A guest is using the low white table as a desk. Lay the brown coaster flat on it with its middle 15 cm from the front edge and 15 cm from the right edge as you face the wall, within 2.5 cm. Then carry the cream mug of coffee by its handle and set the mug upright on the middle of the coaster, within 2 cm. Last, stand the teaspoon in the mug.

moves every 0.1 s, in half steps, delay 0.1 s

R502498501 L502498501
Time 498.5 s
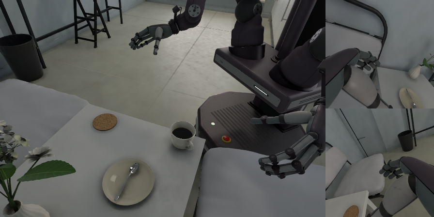C541 R485591455449553433421502562114t515476637i521609641m504609641r487610636l472611618e560484507 L560585324417554514520506598114t515524637i521391641m504391641r487390636l472389618e649482368

Rm500498500
Ri498500500m500476498r500488501l500497502
Ri496500500m501443479r501451491l498472508
Ri495500500m502434452r502429464l501433494
Ri496500500m502455446r504441438l505425460
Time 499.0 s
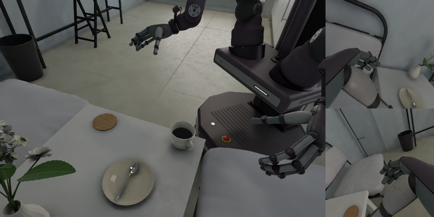C541 R485591455449553433421502562097t515476637i518609641m505565629r488576633l471592625e560484507 L560585324417554514520506598114t515524637i521391641m504391641r487390636l472389618e649482368

Rm502483463r502472451l507454439
Rl504488456
Rm500499495r501499492l502502480
Rt500501500i500499500r500500494l501502494
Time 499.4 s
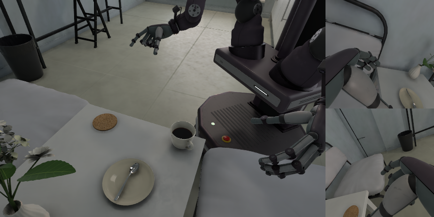C541 R485591455449553433421502562082t515475637i515609641m507535581r491532576l477530567e560484507 L560585324417554514520506598114t515524637i521391641m504391641r487390636l472389618e649482368

R495508494t500511502i500488500
R485520479503498500500t500513502i500488500
R471538459507496498500t500515502i500488500
R456556441511494495500i500488500
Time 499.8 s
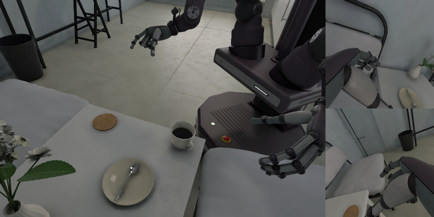C541 R484593453449554433421502561066t515485639i515598641m506535580r491532571l478532563e558484506 L560585324417554514520506598114t515524637i521391641m504391641r487390636l472389618e649482368

R446568428512492494500i500488500
R442574420512490494500i500495500
R440576419512490494500t500504498i500497500
R442578420512492494500t500501500i500494500r500500499
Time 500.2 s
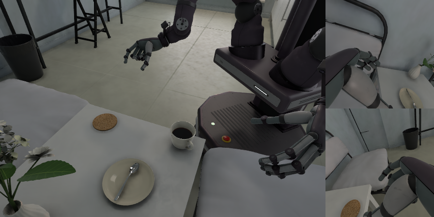C541 R475605441454560434418500557053t515493640i515587641m506535580r491532571l478532563e546492496 L560585324417554514520506598114t515524637i521391641m504391641r487390636l472389618e649481368

R442578420515492493500t500511501i500484498m500500497r500501497l500500497
R442578420515490493500t500503500i500497500m501500500r500500499l500499500
R445582423512492494500t500512500i500494499m500500498r500501498l500500498
R446586428508494496500t500498499i500510501m500500502r500500502l500500502
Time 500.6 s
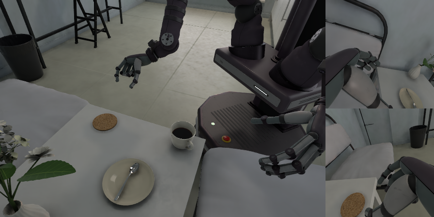C541 R465619427460567437415499553041t515501640i515578640m507535579r491532569l478531562e536503484 L560585324417554514520506598114t515524637i521391641m504391641r487390636l472389618e649481368

R454584434507496498500
R460578443
R467564456503498500500
R476552468t500499500
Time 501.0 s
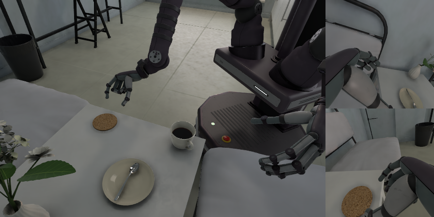C541 R457634416463570439414499551046t515499640i515585641m506535580r491532570l478532563e529517473 L560585324417554514520506598114t515524637i521391641m504391641r487390636l472389618e649481368

R484534481
hold
R497504498500500500500
hold
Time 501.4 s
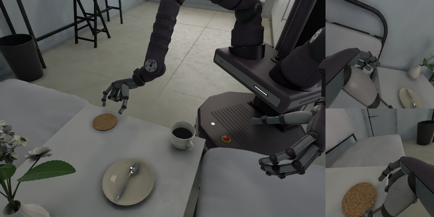C541 R454639413463570439414499550047t515498640i515585641m506535580r491532570l478532563e527525468 L560585324417554514520506598114t515524637i521391641m504391641r487390636l472389618e649481368

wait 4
R500496503
hold
hold
hold
R502500501
R503504500
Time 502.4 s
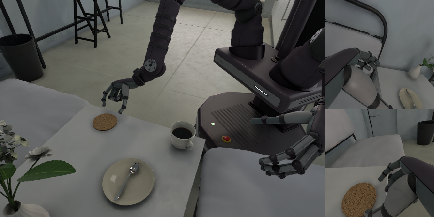C541 R454639413464570439414499550047t515498640i515585641m506535580r491532570l478532563e527525468 L560585324417554514520506598114t515524637i521391641m504391641r487390636l472389618e649481368

R503508500
R502510497
R502510497
R501512496
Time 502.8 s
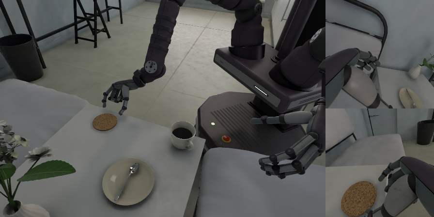C541 R454641412464570439414499550047t515498640i515585641m506535580r491532570l478532563e527526468 L560585324417554514520506598114t515524637i521391641m504391641r487390636l472389618e649481368

R501512498
R501512498501500498500
R502512497
R502512497
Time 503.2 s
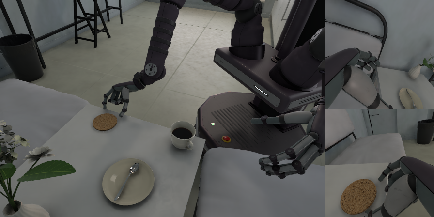C541 R455643412464571439414499550047t515498640i515585641m506535580r491532570l478532563e526527467 L560585324417554514520506598114t515524637i521391641m504391641r487390636l472389618e649481368

R501514498
R500512500
R502512501
R502512501
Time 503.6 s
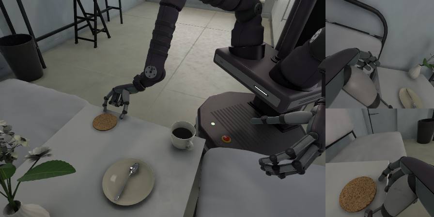C541 R455645411464571439414499550047t516498640i515585641m506535580r491532570l478532563e526529466 L560585324417554514520506598114t515524637i521391641m504391641r487390636l472389618e649481368

R502498501
hold
Rt497500500
Rt497500500i499500500
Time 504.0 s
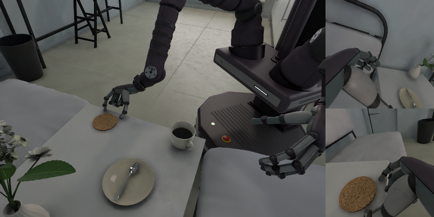C541 R455645411464571439414499550047t516498640i515586641m506535580r491532570l478532563e526530466 L560585324417554514520506598114t515524637i521391641m504391641r487390636l472389618e649481368

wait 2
R496500495t497500500
R492500487499500502500
R487502473
R485502462
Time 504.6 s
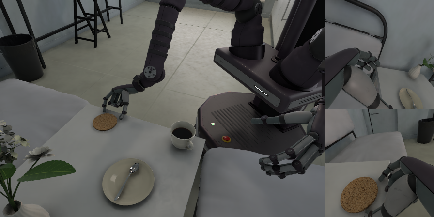C541 R454645410464571439414499550047t515498640i515585641m506535580r491532570l478532563e526530466 L560585324417554514520506598114t515524637i521391641m504391641r487390636l472389618e649481368

R485502452
R486502448
R487502443t498501499
R486502441
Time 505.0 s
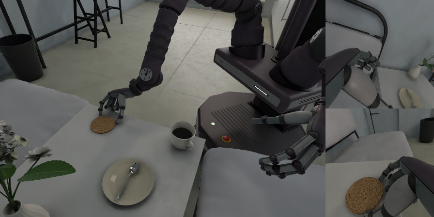C541 R451645402464570439414500550047t515498640i515586641m506535580r491532570l478532563e526533462 L560585324417554514520506598114t515524637i521391641m504391641r487390636l472389618e649481368

R487502446
R490500453t498500500
R493500462
R494500471i501499500
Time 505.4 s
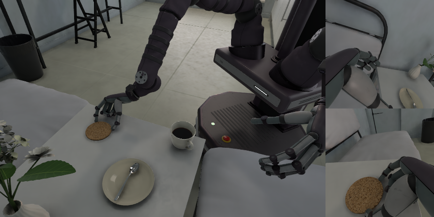C541 R449645394464571439414499550046t515499639i515586641m506535580r491532570l478532563e527536457 L560585324417554514520506598114t515524637i521391641m504391641r487390636l472389618e649481368

hold
R499502492t499500501
Rt500499501
Ri499500500
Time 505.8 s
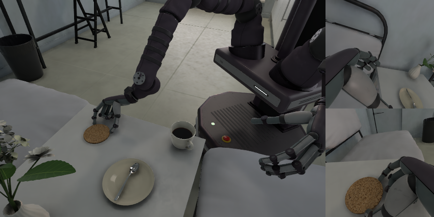C541 R448645391464571439414499550046t515499639i516585641m506535580r491532570l478532563e528538455 L560585324417554514520506598114t515524637i521391641m504391641r487390636l472389618e649481368

Rt500499500
R500500500
Rt500499500 Lt501498501i500503500m500503500r500496500l499498499
Lt499493502i500513502m500514501
Lt499493502i502514502
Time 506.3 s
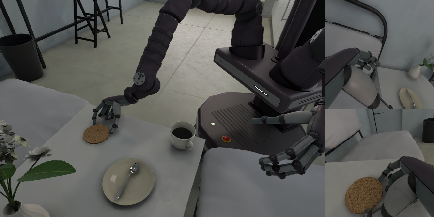C541 R448646391464571439414499550047t517498640i515585641m506535580r491532570l478532563e528538455 L560585324417554514520506598114t515523638i521393641m504392641r487388636l471388618e649481368

Lt499494501i502514502m498509502
Rt501500500 Lt500496501i501514501m499514499
Lt501496500i500514500m500514499
Lt501496500i499514499m501513498
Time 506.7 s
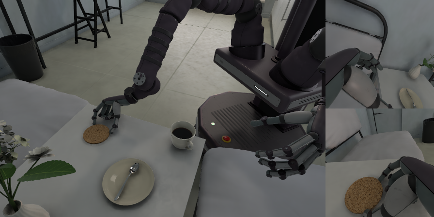C541 R448646391464571439414499550047t517498640i515585640m506535580r491532570l478532563e528538455 L560585324417554514520506598089t515515640i523412643m503411641r487386636l471387617e649481368

Rt498501500i500501500 Li499514498m501513497
Li499513498m500513497
Li499511499m500513496
Rt498501500 Li499507499m500512495
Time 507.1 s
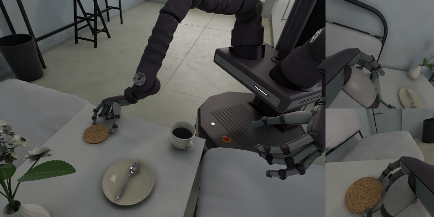C541 R448646391464571439414499550047t517498640i515586640m506535580r491532570l478532563e528538455 L560585324417554514520506598068t515512640i522430641m504428638r487386636l471387617e649481368

Rt497501500 Lm501512495
Lm501511495
Rt497501500 Lm501511494
Rt496501500 Lm500511493
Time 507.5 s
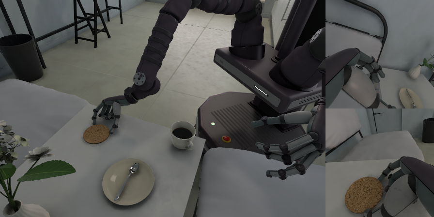C541 R448646391464571439414499550047t517498640i515586640m506535580r491532570l478532563e528538455 L560585324417554514520506598058t515512640i521435640m505443631r487386636l471387617e649481368

Lm500510493
Rt496501499 Lm500510493
Rt496501499 L500496503m500509492
Rt495501500i499499501 Lm501509492
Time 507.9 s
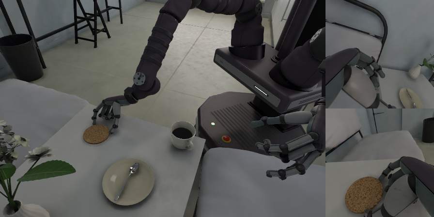C541 R448646390464570439414499550047t516498639i515586640m506535580r491532570l478532563e528538455 L560585324417554514520506598051t515512640i521435640m505457622r487386636l471387617e649481368

Rt496501500 L502496504m500508492
Rt496501500 Lm499507494
Lm500507494
Lm501507495
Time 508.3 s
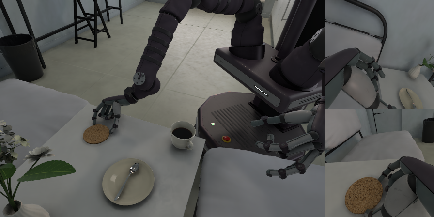C541 R448645391464570439414499550047t515498639i515585641m506535580r491532570l478532563e528538455 L561585324417554514520506598046t515512640i521435640m505467613r487386636l471387617e649481368

Ri500500499 Lm501506496
R500498503t496491500i500509499 L499498502497502500500
R502486507t497479499i501524499 L498500503490508503500m500501499
R506470512t497474496i500524500 L495504504481518506500
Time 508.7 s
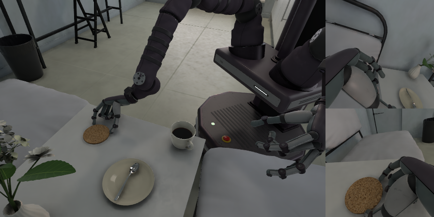C541 R448645391464570439414499550053t514495640i514591641m506535580r491532570l478532563e528538455 L560585324417554514521507598042t515512640i521435640m506474608r487386636l471387617e649481368

R510448517t499482495i500514500 L492508507470530510500
R511432525t502495498i500503500 L490512507461540513500
R508418543t503501501 L489514509453548517500
R504412562 L485516511447554518500
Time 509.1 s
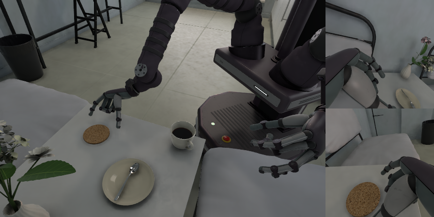C541 R450637394464570439414499550084t513473636i515610641m506535580r491532570l478532563e529531458 L559586325417552519537526590043t515512640i521435640m506474608r487386636l471387617e645485362

R495416585499502502500 L485516511444558519500
R486426604496504502500 L485516511443558520500
R480436616496506502500 L485516511443558520500
R474442620496506502500 L483516513443558520500
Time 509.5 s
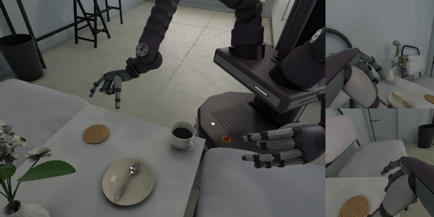C541 R449623408462569439414499552082t515475637i515610641m506535580r491532570l478532563e531518468 L556589327419551529557556560043t515512640i521435640m506474608r487386636l471387617e638493350

R474444620496504502500 L481516513444558519500
R473446622496504502500 L479516515444558519500
R474446624495506504500 L479518515444558519500
R473448622 L481518516443558520500
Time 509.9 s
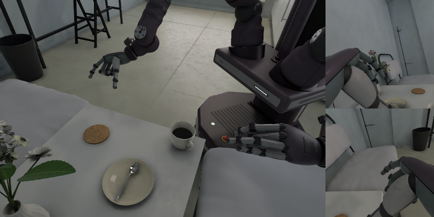C541 R444614428459568439416499554082t515475637i515610641m506535580r491532570l478532563e533509481 L553592330425554539563576516043t515512640i521435640m506474608r487386636l471387617e631502342

R476450618496506502500 L480520517443558520500
R477452610496504502500 L479522519445558522500
R479458596496504502500 L479524519449556530500
R483464581496504502500 L481526519454556536500
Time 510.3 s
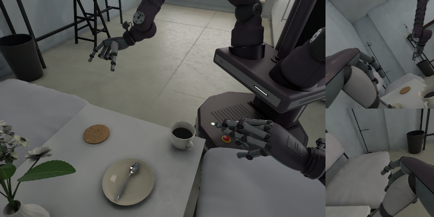C541 R440606448456566438418499557082t515475637i515610641m506535580r491532570l478532563e536503494 L550596333432559544551581470043t515512640i521435640m506474608r487386636l471387617e624509338

R487472562 L481526519458558541500
R491480546 L481528519459558542500e458562477
R496488526 L480530520459558542500e474562474
L480530520458558544500e487560473
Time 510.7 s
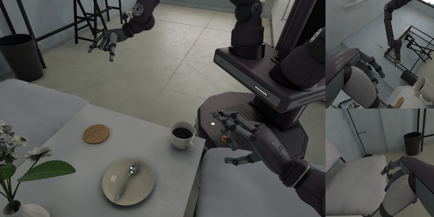C541 R437601458455564438419499558082t515475637i515610641m506535580r491532570l478532563e538500501 L547601336435555552515577438043t515512640i521435640m506474608r487386636l471387617e616518334

L477530521458558544500e490558476
L477530521459558542500e490554480
L477528521462554539500e489546485
L480528520466550537500e504548481
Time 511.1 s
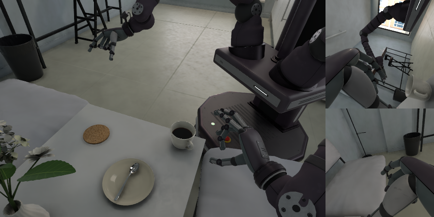C541 R437601459455564438419499558082t515475637i515610641m506535580r491532570l478532563e539500502 L544606340441553561473559424043t515512640i521435640m506474608r487386636l471387617e614528330

L482528521466550537500e522558474
L480528520463552537500e532570469
L479528519461552541500e534578470
L476526520461552541500e528582476
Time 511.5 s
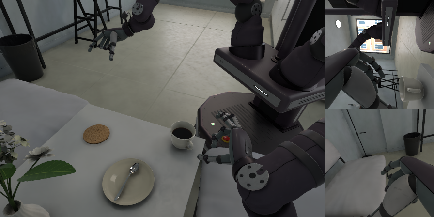C541 R437601458455564438419499558082t515475637i515610641m506535580r491532570l478532563e539499502 L541612344449553568440534428043t515512640i521435640m506474608r487386636l471387617e616537326

L479524519463548537500e517580480
L481518516468542534500e512572487
L483514513473532527500e507562490
L487512511479524522500e505550494
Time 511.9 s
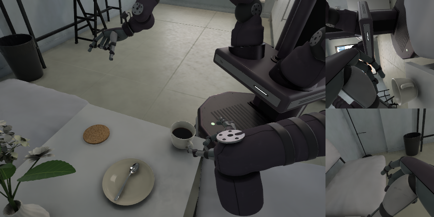C541 R437601458455564438419499558082t515475637i515610641m506535580r491532570l478532563e539499502 L538616348456557570417505444043t515512640i521435640m506474608r487386636l471387617e620551322

L492508507485516514500e502534497
Le500522497
hold
hold
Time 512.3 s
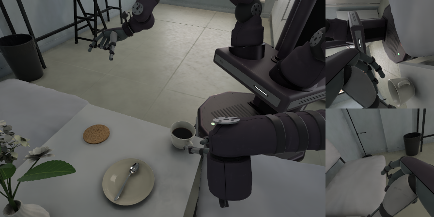C541 R437601458455564438419499558082t515475637i515610641m506535580r491532570l478532563e539499502 L536618348458559569413494452043t515512640i521435640m506474608r487386636l471387617e621557321

hold
L500500503
L503510510499504494500
L507524520495508489500
L511544533493514480500
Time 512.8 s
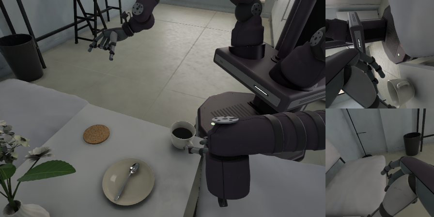C541 R437601459455564438419499558082t515475637i515610641m506535580r491532570l478532563e539499502 L537619349460560569412495453043t515512640i521435640m506474608r487386636l471387617e621558321

L514560545490518476500
L510570554490520473500
L505574558490518476500
L496570559493512482500
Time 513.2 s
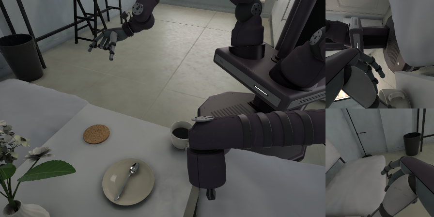C541 R437601459455564438419499558082t515475637i515610641m506535580r491532570l478532563e539499502 L539630357476568569408506462043t515512640i521435640m506474608r487386636l471387617e614561323

L492562556
L489548546
L487534535
L485520517
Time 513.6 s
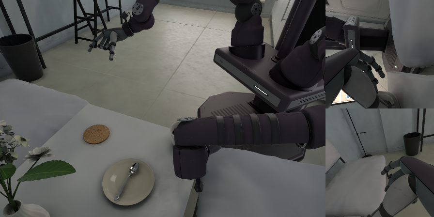C541 R437601458455564438419499558082t515475637i515610641m506535580r491532570l478532563e539499502 L538640365482570569407510465043t516512640i521435640m506474608r487386636l471387617e607566326

L483508503t499500500
L478500494t498500500
L475498487500498500500
L475494484501492498500t499500500
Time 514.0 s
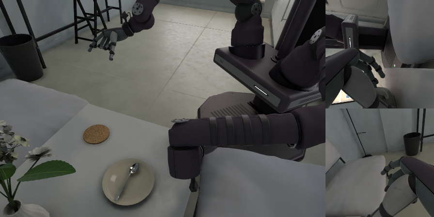C541 R437601459455564438419499558082t515475637i515610641m506535580r491532570l478532563e539499502 L535642366482570569407510465043t515512640i521435640m506474608r487386636l471387617e603568328

L477492484502486497500t501500500
L482492484504480495500t501500500
L489492487505478494500
L496494492
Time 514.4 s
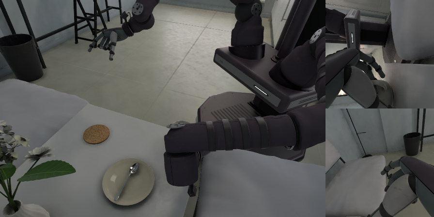C541 R437601459455564438419499558082t515475637i515610641m506535580r491532570l478532563e539499502 L531641363478570568410513458043t515512640i521435640m506474608r487386636l471387617e601569329

hold
hold
L500498500500498500500
hold
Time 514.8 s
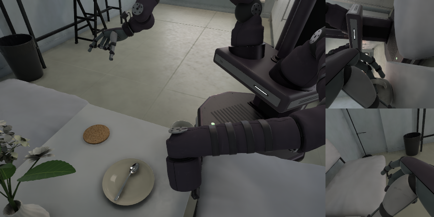C541 R437601459455564438419499558082t515475637i515610641m506535580r491532570l478532563e539499502 L530640362476569568413515454043t515512640i521435640m506474608r487386636l471387617e602569329

hold
Lt499487500i501506501
Lt498478503i501508500
Lt497474503i501508499
Lt499475501i500510497
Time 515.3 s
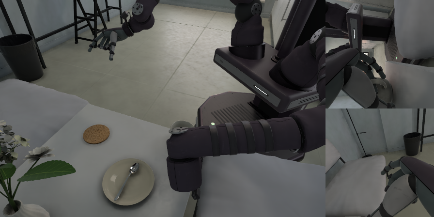C541 R437601459455564438419499558082t515475637i515610641m506535580r491532570l478532563e539499502 L530640362476569568413515453029t514501640i522440641m506474608r487386636l471387617e602569329

Lt501478500i499509498
Lt502484499i499509498
Lt502488498i499507498
Li499507498
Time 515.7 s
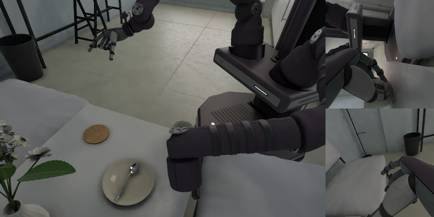C541 R437601459455564438419499558082t515475637i515610641m506535580r491532570l478532563e539499502 L530640362476569568413515453000t514474642i521451638m506472608r487386636l471387617e602569329

Lt501490497i499509496
Lt500489497i499510496
Lt500487497i498511495
Lt500483496i498511494
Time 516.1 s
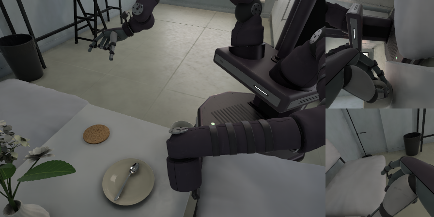C541 R437601459455564438419499558082t515475637i515610641m506535580r491532570l478532563e539499502 L530641362476569568413515453000t515472641i521455638m506472608r487386636l471387617e602569329

Lt500480496i498510494
Lt500477495
Lt500476495i500509495
hold
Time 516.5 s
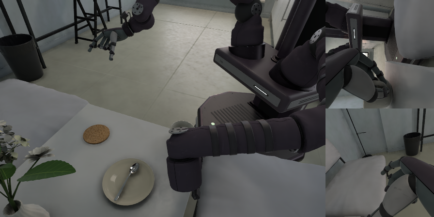C541 R437601458455564438419499558082t515475637i515610641m506535580r491532570l478532563e539499502 L530641362476570568413515453000t514471642i519455638m505471609r487386636l471387617e602569329

L502496501503500500500
L502496501506498499500
L502494501510498500500
L502492501514496501500
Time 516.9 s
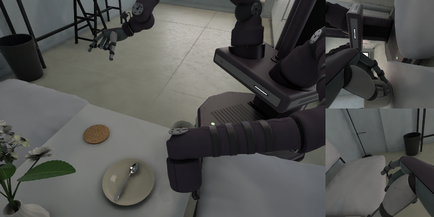C541 R437601459455564438419499558082t515475637i515610641m506535580r491532570l478532563e539499502 L530640362475569568413516453000t515469642i521454638m505470609r487386636l471387617e602569329

L502484501517494500500
L502474501520494500500
L502466501518494499500
L502460501517496500500
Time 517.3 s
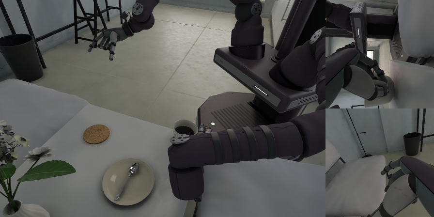C541 R437601459455564438419499558082t515475637i515610641m506535580r491532570l478532563e539499502 L530638363474563573415520452000t515469642i521454638m505470610r487386636l471387617e603572329

L502460501513496499500
L502464501510498500500
L502474501507498500500
hold
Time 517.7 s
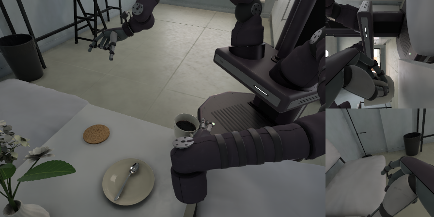C541 R437601459455564438419499558082t515475637i515610641m506535580r491532570l478532563e539499502 L530632363472557577416525452000t515469642i521454638m505469610r487386636l471387617e604571328

hold
hold
L502496501503500500500
hold
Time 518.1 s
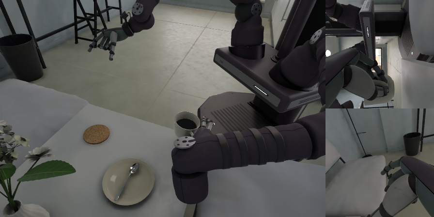C541 R437601459455564438419499558082t515475637i515610641m506535580r491532570l478532563e539499502 L530630363472556578416525452000t515469642i521454638m505469610r487386636l471387617e605571328

hold
L502498501502500501500
hold
hold
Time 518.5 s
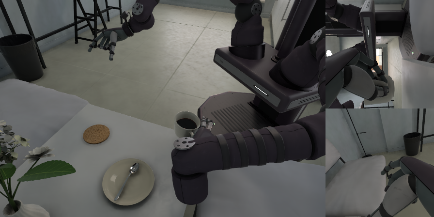C541 R437601458455564438419499558082t515475637i515610641m506535580r491532570l478532563e539499502 L530630363472555579416526452000t515469642i521454638m505469610r487386636l471387617e605571328

L493496502500496500500
L485494504501494498500
L474492506500488497500
L466492510501484496500
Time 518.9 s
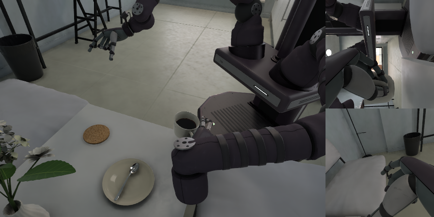C541 R437601459455564438419499558082t515475637i515610641m506535580r491532570l478532563e539499502 L529630363471555578417526450000t515469642i521454638m505469610r487386636l471387617e604571328

L455492511499478494500
L446492513498474493500
L438490514498472493500
L434488516498470493500
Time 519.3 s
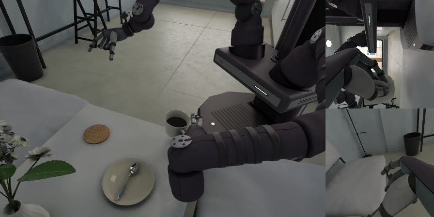C541 R437601459455564438419499558082t515475637i515610641m506535580r491532570l478532563e539499502 L521630365464557574424528441000t515469642i521454638m505469610r487386636l471387617e602571329

L430488518499468492500e481504509
L427490519499466492500
L424490519499466492500
L423492521498468493500
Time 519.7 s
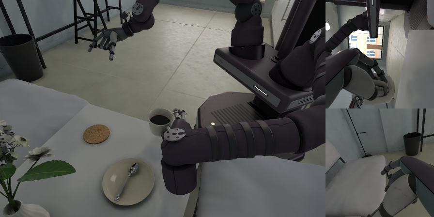C541 R437601459455564438419499558082t515475637i515610641m506535580r491532570l478532563e539499502 L509629367455561566438531428000t515469642i521454638m505469611r487386636l471387617e599570330

L427494519498468496500
L430498521500466497500
L430500521500466500500
L430500521502466501500
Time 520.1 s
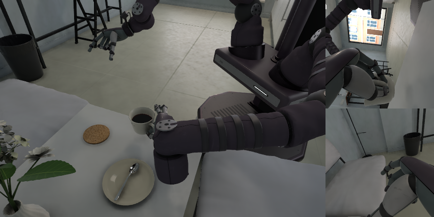C541 R437601459455564438419499558082t515475637i515610641m506535580r491532570l478532563e539499502 L496628370446563555454532417000t515469642i521454638m505469611r487386636l471387617e596570332

L427502521500466503500
L425502522500466503500
L424502523500466503500
L424502523500466503500
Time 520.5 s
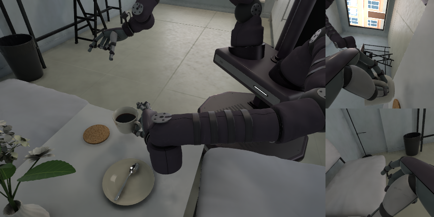C541 R437601459455564438419499558082t515475637i515610641m506535580r491532570l478532563e539499502 L482629373436564544471532410000t515469642i521454638m505469611r487386636l471387617e593570334

L424502523500466503500
L426502523502466501500
L432502522500466503500
L444502519499468502500
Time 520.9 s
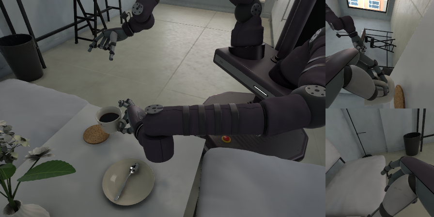C541 R437601459455564438419499558082t515475637i515610641m506535580r491532570l478532563e539499502 L469630376429563531489533406000t515469642i521454638m505469611r487386636l471387617e588570337

L455504517499472502500
L466504512499476502500
L467512511500484503500
L469518512
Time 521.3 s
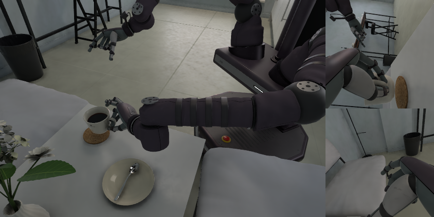C541 R437601459455564438419499558082t515475637i515610641m506535580r491532570l478532563e539499502 L460631378425564518505532405000t515469642i521454638m505469611r487386636l471387617e586569339

L477528508
L488528503
L498524503
L502518501
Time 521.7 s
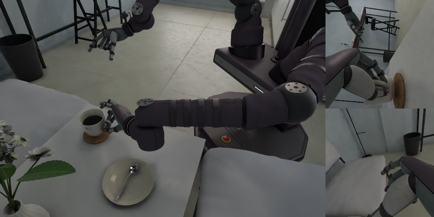C541 R437601459455564438419499558082t515475637i515610641m506535580r491532570l478532563e539499502 L455636380424563515508533406000t515469642i521454638m505469611r487386636l471387617e582573343

L502510501
hold
hold
hold
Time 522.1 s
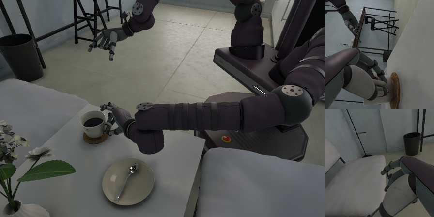C541 R437601459455564438419499558082t515475637i515610641m506535580r491532570l478532563e539499502 L455638380424563515508533406000t515469642i521454638m505469611r487386636l471387617e582575344

hold
hold
hold
L503498500
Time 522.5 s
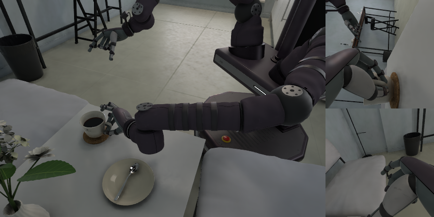C541 R437601459455564438419499558082t515475637i515610641m506535580r491532570l478532563e539499502 L455638380424563515508533406000t515469642i521454638m505469611r487386636l471387617e582575344

hold
hold
Lt499519500i500494500m500498505
Lt504525500i499494500m500497506
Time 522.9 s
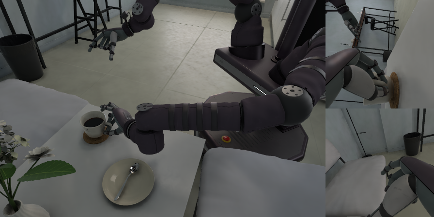C541 R437601459455564438419499558082t515475637i515610641m506535580r491532570l478532563e539499502 L455639380424563515508533406000t515469642i521454638m505469611r487386636l471387617e582575344

Lt509526500i499494500m500496507
L500500500498500499500t503525497i500492501m500497504
Lt498514498i501491502m500499500
L500498500t494510499i502494502m499502496
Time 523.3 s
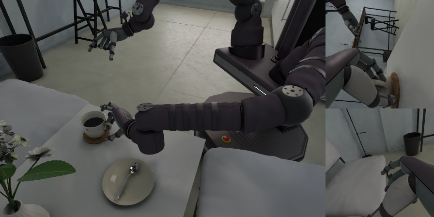C541 R437601459455564438419499558082t515475637i515610641m506535580r491532570l478532563e539499502 L455639380424563515508532406026t521497642i521446638m505466617r487386636l471387617e582575344

Lt496509499m499504493
Lt498506499m499504493
Lt499506499m500502499
Lt499506498m501500503
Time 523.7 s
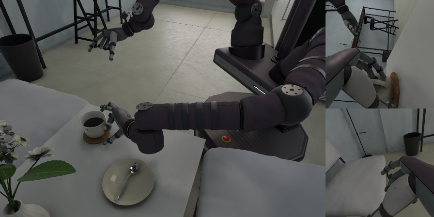C541 R437601459455564438419499558082t515475637i515610641m506535580r491532570l478532563e539499502 L455639380424563515508532406041t515510640i523440640m505469611r487386636l471387617e582575344

Lt499506499m501500504
Lm501499505
Lm500498504
hold
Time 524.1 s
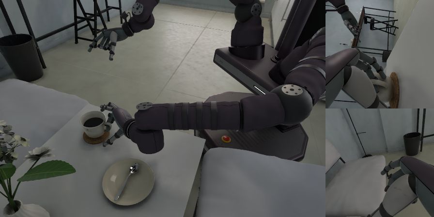C541 R437601459455564438419499558082t515475637i515610641m506535580r491532570l478532563e539499502 L455639380424563515508532406048t514517639i523440640m506469615r487386636l471387617e582575344

L502498501497502500500m500498499
L502498501493506500500m500500496
L500498503484514498500m500501497
L498498506475520497500m499502497
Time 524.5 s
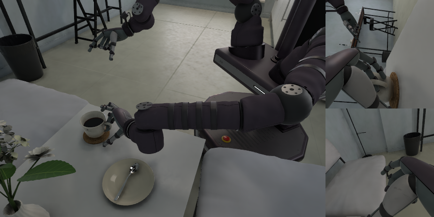C541 R437601459455564438419499558082t515475637i515610641m506535580r491532570l478532563e539499502 L455639380424564515507531405049t514517639i523440640m506467615r487386636l471387617e581574344

L499498512475520497500m499503498
L500496520484514498500m500501499
L503494527491508499500m500500501
L504492532
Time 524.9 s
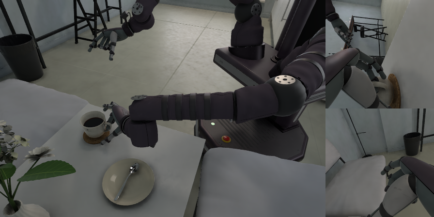C541 R437601459455564438419499558082t515475637i515610641m506535580r491532570l478532563e539499502 L455639381427566515497519402047t514517639i523440640m505470612r487386636l471387617e577570347

L506488532m501498502
L510484524t500498500i499500500m501499501
L518476513t501496500m500501501
L526464502t501495500m500502501
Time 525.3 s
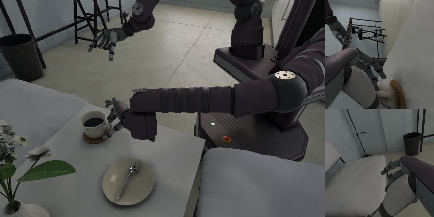C541 R437601459455564438419499558082t515475637i515610641m506535580r491532570l478532563e539499502 L456637386427567515496517402048t514517639i522440640m506468614r487386636l471387617e577568347

L534456495
L537452490t500498501
L538454488t500499501m500500501
L531460491i499500501
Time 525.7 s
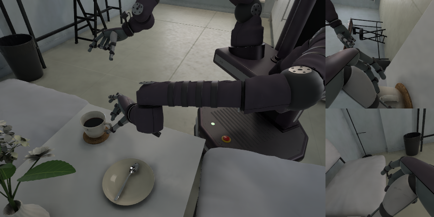C541 R437601459455564438419499558082t515475637i515610641m506535580r491532570l478532563e539499502 L461631386427567515496517402042t515512639i522440640m506470615r487386636l471387617e582561342

L525470493t500499500
hold
hold
hold
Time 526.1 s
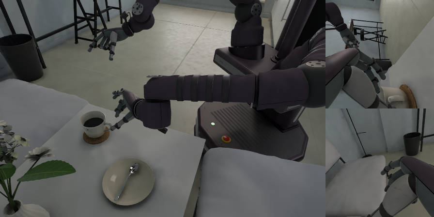C541 R437601459455564438419499558082t515475637i515610641m506535580r491532570l478532563e539499502 L465626385427567515496517402041t515511640i521440641m506470616r487386636l471387617e586557339

hold
L508494489500490500500t500488500i500497500m498467524r500516500l501510504
L514488478498480499500l501512504
R502496501 L522484464497468498500t500490500l501512502
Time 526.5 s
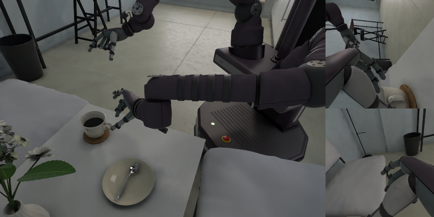C541 R437601459455564438419499558082t515475637i515610641m506535580r491532570l478532563e539499502 L465626384427567514497517402041t515508640i521440641m505464623r487390636l471390618e586556338

L527480456495462496500t500487500r500512500l501512500
L529478450495456496500t500487500r500512500l500511499
L532478446495454496500t500489500r500512500l500511500
L530480445495454496500t500493500r500512500l500511500
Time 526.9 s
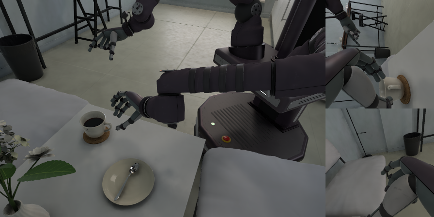C541 R437601459455564438419499558082t515475637i515610641m506535580r491532570l478532563e539499502 L469623377427568497518515403038t515491640i521437641m504437640r487410636l473408621e592545336

L528484444496454495500r500512500l500512500
L524488443496452495500t500496500r500512500l500512500
L521494444495452496500t500496500r500512500l500512500
L518500441494452495500t500502499i500502499m500501500r500512500l500511500
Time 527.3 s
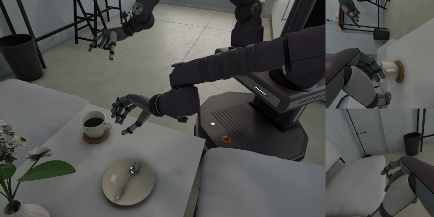C541 R437601459455564438419499558082t515475637i515610641m506535580r491532570l478532563e539499502 L474621366433570477543512411031t515483640i521437641m504437640r487425636l472423621e594530340

L516506440494452495500t500496498i500505498m500502499l500508500
L510510438494452495500t500498499i500501499m501500500
L508516439494452495500t500492500i500502500m500501500
L503522438494452495500t501489499i500504499m500502500
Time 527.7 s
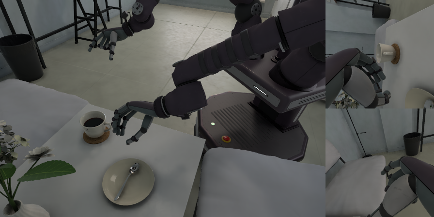C541 R437601459455564438419499558082t515475637i515610641m506535580r491532570l478532563e539499502 L477622355444571457567508426026t515480638i521441639m504439640r487436636l472434621e590519349

L502528437495454496500t500500501i500498501m500499501
L500534438496454495500
L497536436495454494500t499506501e444520553
L496536440495454494500m500499500e442528552
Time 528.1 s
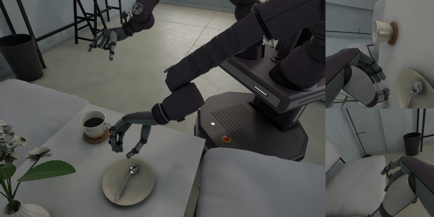C541 R437601459455564438419499558082t515475637i515610641m506535580r491532570l478532563e539499502 L478626343459571442585505447023t515477639i521439640m504438641r487437636l472434621e582518358

L495536442495456496500e446534550
L497530453495464496500e454532543
L497522463497472498500e465528534
L498512479
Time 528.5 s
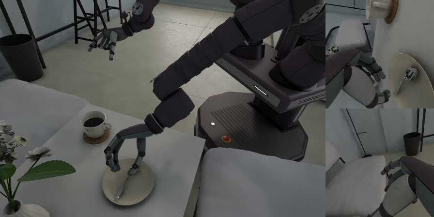C541 R437601459455564438419499558082t515475637i515610641m506535580r491532570l478532563e539499502 L478633333478570432595501470026t515479639i521438641m504437641r487437636l472434621e573522366

hold
hold
hold
hold
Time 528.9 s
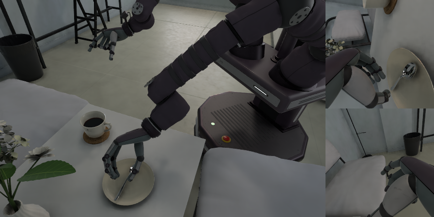C541 R437601459455564438419499558082t515475637i515610641m506535580r491532570l478532563e539499502 L478634330483570430597500477026t515479639i521438641m504437641r487437636l472434621e571524369

L502506497
L502514497500502500500
L504526495498504499500
L504532495
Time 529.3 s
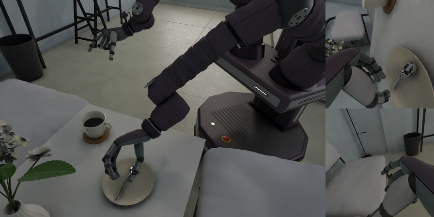C541 R437601459455564438419499558082t515475637i515610641m506535580r491532570l478532563e539499502 L478635330483570430597500476026t515479639i521438641m504437641r487437636l472434621e570525368

L504534498500504500500
L504532498
L503526500
L501520498
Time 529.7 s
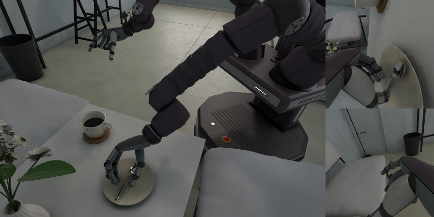C541 R437601459455564438419499558082t515475637i515610641m506535580r491532570l478532563e539499502 L478641329482570431597500474026t515479639i521438641m504437641r487437636l472434621e570529367

L500510500
hold
Li501498500
hold
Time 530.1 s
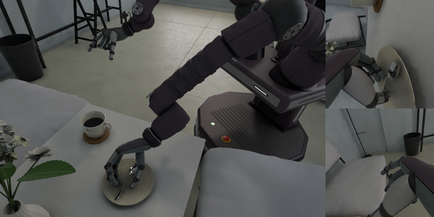C541 R437601459455564438419499558082t515475637i515610641m506535580r491532570l478532563e539499502 L478643329481569431597500474026t515479639i520439640m504437641r487437636l472434621e569531366

hold
L502502501500500500500t501481498i500500501m500509499r501491500l501488501
Li501509498m500512494r501491501
Lt501483498m500512494r501490501l501488501
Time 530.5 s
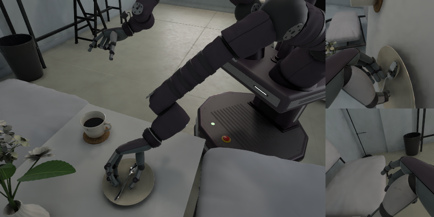C541 R437601459455564438419499558082t515475637i515610641m506535580r491532570l478532563e539499502 L478643329481569430597500474022t515475639i521439640m504439641r488435636l473432621e569531366

Lm500512493r500490500l500488500
L504502501t501495499i500504499m501511493r499491500l499489499
Li500503500m501511493r499491499l499491498
Lt500498500i500503500m501510492r499491499
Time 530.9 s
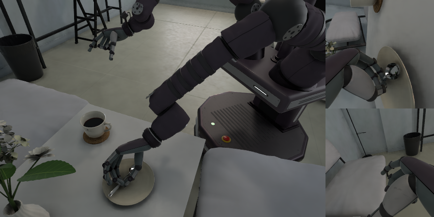C541 R437601459455564438419499558082t515475637i515610641m506535580r491532570l478532563e539499502 L478643329481569430597500474000t516459638i522447638m504455632r488421637l473414622e569531366

Lt499499500m500509492r500494499
Lm500507493
Lm501504495
hold
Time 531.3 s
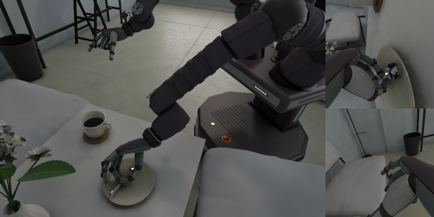C541 R437601459455564438419499558082t515475637i515610641m506535580r491532570l478532563e539499502 L478643329481569430597500474000t517460638i522448638m505464625r488413636l473410620e569531366

Lm500503497
hold
Lt499499499
L503498500
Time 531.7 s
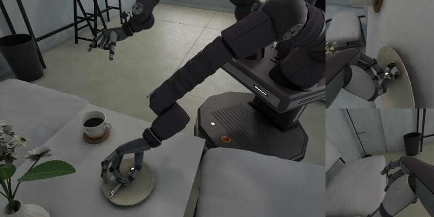C541 R437601459455564438419499558082t515475637i515610641m506535580r491532570l478532563e539499502 L478643329481569430597500474000t517460638i522449638m505465624r488413636l473410620e569531366

L503492502
L504482505i500502499
L504472508i500503499
L505460511
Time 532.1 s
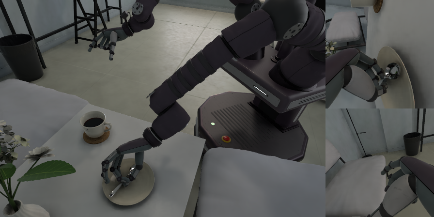C541 R437601459455564438419499558082t515475637i515610641m506535580r491532570l478532563e539499502 L479643329481569430597500474000t517461638i522449638m505465623r488413636l473410620e569530366

L506452512
L505446516497504500500
L506442519493510502500e520458503
L504442522490516503500e524462495
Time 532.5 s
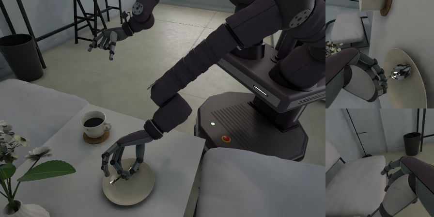C541 R437601459455564438419499558082t515475637i515610641m506535580r491532570l478532563e539499502 L479636331481569430596500473000t517461638i522450638m505465623r488413636l473410620e571524368

L502444524486520505500
L501448523485522504500
L501456523486520505500
L500468517490516503500
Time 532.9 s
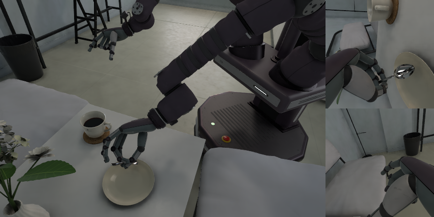C541 R437601459455564438419499558082t515475637i515610641m506535580r491532570l478532563e539499502 L479626335472564428593500463000t517461638i522450638m505465623r488413636l473410620e575518367

hold
hold
hold
hold
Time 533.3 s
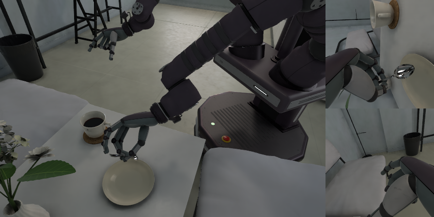C541 R437601459455564438419499558082t515475637i515610641m506535580r491532570l478532563e539499502 L479622337466560428590499457000t517461638i522450638m505466623r488413636l473410620e577515367

L492490507499502502500
L484484515499504502500
L472472529498506503500
L460464538498510503500
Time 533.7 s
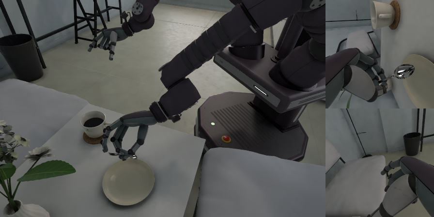C541 R437601459455564438419499558082t515475637i515610641m506535580r491532570l478532563e539499502 L477621338465560428590500456000t517461638i522450638m505466623r488413636l473410620e577515367

L449454549496514505500
L439446560495516506500
L433444565494516505500e484496535
L429446570494518505500e480500537
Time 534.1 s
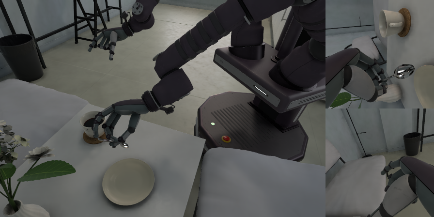C541 R437601459455564438419499558082t515475637i515610641m506535580r491532570l478532563e539499502 L469614346459558429586501450000t517461638i522450638m505466623r488413636l473410620e576513372

L425456572495518506500e475510538
L423468575495518506500e469520539
L420480575495518506500e463532540
L419488577495518506500
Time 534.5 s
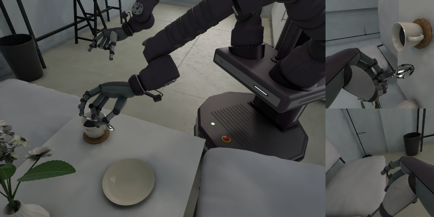C541 R437601459455564438419499558082t515475637i515610641m506535580r491532570l478532563e539499502 L456607358450554432581502441000t517461638i522450638m505466623r488413636l473410620e572514379

L419496577497520508500
L423506575496520509500
L441532561493516512500
L461558546491510516500
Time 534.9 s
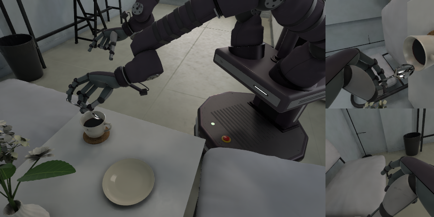C541 R437601459455564438419499558082t515475637i515610641m506535580r491532570l478532563e539499502 L441606371441550437574503433000t517461638i522450638m505466623r488413636l473410620e565521386

L486574527490504517500
L503576517491502516500
L512568511492500514500e486564478
L516558509495500511500e490552483
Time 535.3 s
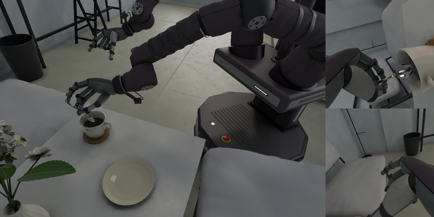C541 R437601459455564438419499558082t515475637i515610641m506535580r491532570l478532563e539499502 L436616377435542437571505430000t517461638i522450638m505466623r488413636l473410620e560533385

L512544507496500509500
L511532505
L508518503
hold
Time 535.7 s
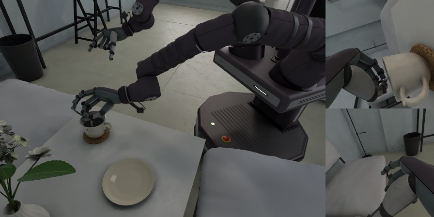C541 R437601459455564438419499558082t515475637i515610641m506535580r491532570l478532563e539499502 L438625379433536436571507430000t517461638i522450638m505466623r488413636l473410620e559540383

L503500500499500502500
hold
hold
hold
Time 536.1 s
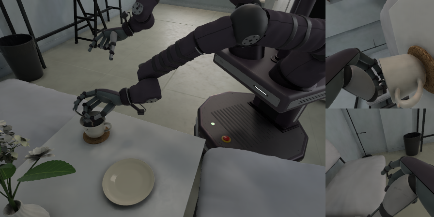C541 R437601459455564438419499558082t515475637i515610641m506535580r491532570l478532563e539499502 L439626379432535435571507430000t517461638i522450638m505466623r488413636l473410620e559541383

Lt498507502i499499502
Lt498513502i499493503
Li499492502
hold
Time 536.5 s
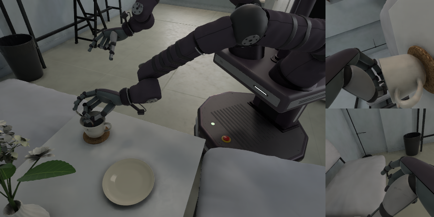C541 R437601459455564438419499558082t515475637i515610641m506535580r491532570l478532563e539499502 L439626379432535435571507430000t516466639i521448640m505467622r488413636l473410620e559541383

hold
Lt500501500
hold
hold
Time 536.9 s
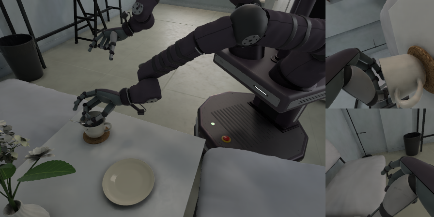C541 R437601459455564438419499558082t515475637i515610641m506535580r491532570l478532563e539499502 L439626379432535435571507430004t515474640i521442640m505467621r488413636l473410620e559541383

hold
L506490505
L515482511
L524468518
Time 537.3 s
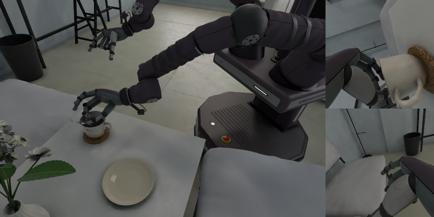C541 R437601459455564438419499558082t515475637i515610641m506535580r491532570l478532563e539499502 L439625379432535435571507430005t515474640i521442640m505467621r488413636l473410620e559541383

L535458523500502500500
L551452525504504495500
L568450525507508488500
L584450524510512483500e552406469
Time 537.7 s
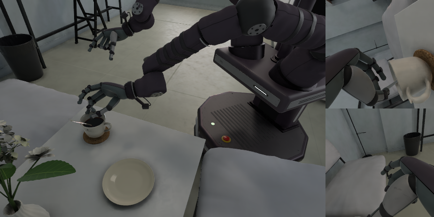C541 R437601459455564438419499558082t515475637i515610641m506535580r491532570l478532563e539499502 L444620383432536436570507429005t515474640i521442640m505467621r488413636l473410620e561533383

L595450522511514478500e560404465
L602452520512514477500
L602452520512514477500
L597456519512512477500
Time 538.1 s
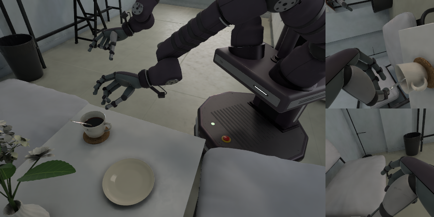C541 R437601459455564438419499558082t515475637i515610641m506535580r491532570l478532563e539499502 L459612387432547444565504424005t515474640i521442640m505467621r488413636l473410620e571517377

L589460518511512478500
L573468516509510481500
L555474510508508486500
L532484506
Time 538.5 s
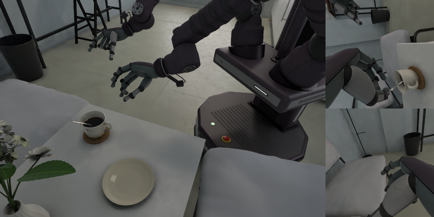C541 R437601459455564438419499558082t515475637i515610641m506535580r491532570l478532563e539499502 L474606391434558452559501420005t515474640i521442640m505467621r488413636l473410620e582504375

L516492502
L507496500
hold
hold
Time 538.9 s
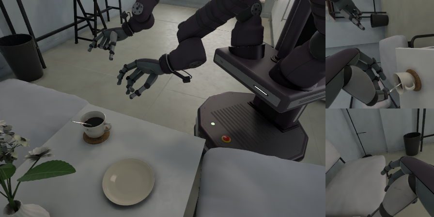C541 R437601459455564438419499558082t515475637i515610641m506535580r491532570l478532563e539499502 L478604392435561455558501418005t515474640i521442640m505467621r488413636l473410620e585500375

hold
hold
hold
hold
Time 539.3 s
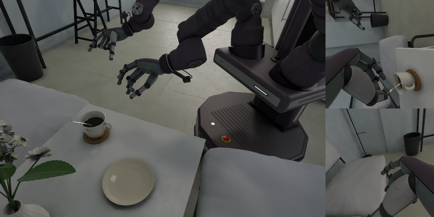C541 R437601459455564438419499558082t515475637i515610641m506535580r491532570l478532563e539499502 L478604391436561455558501418005t515474640i521442640m505467621r488413636l473410620e585500375

hold
hold
hold
hold
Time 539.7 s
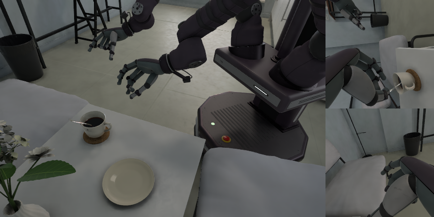C541 R437601459455564438419499558082t515475637i515610641m506535580r491532570l478532563e539499502 L478604391436561455558500418005t515474640i521442640m505467621r488413636l473410620e585500375

hold
hold
hold
hold
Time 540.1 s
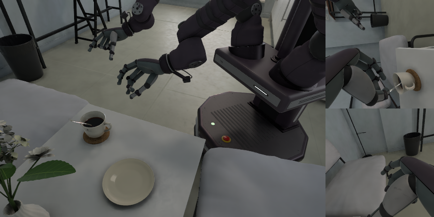C541 R437601459455564438419499558082t515475637i515610641m506535580r491532570l478532563e539499502 L478604391436561455558500418005t515474640i521442640m505467621r488413636l473410620e585500375

hold
hold
hold
hold
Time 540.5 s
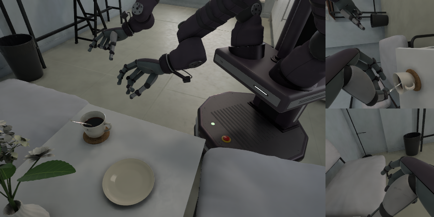C541 R437601459455564438419499558082t515475637i515610641m506535580r491532570l478532563e539499502 L478604391436561455558500418005t515474640i521442640m505467621r488413636l473410620e585500375

done
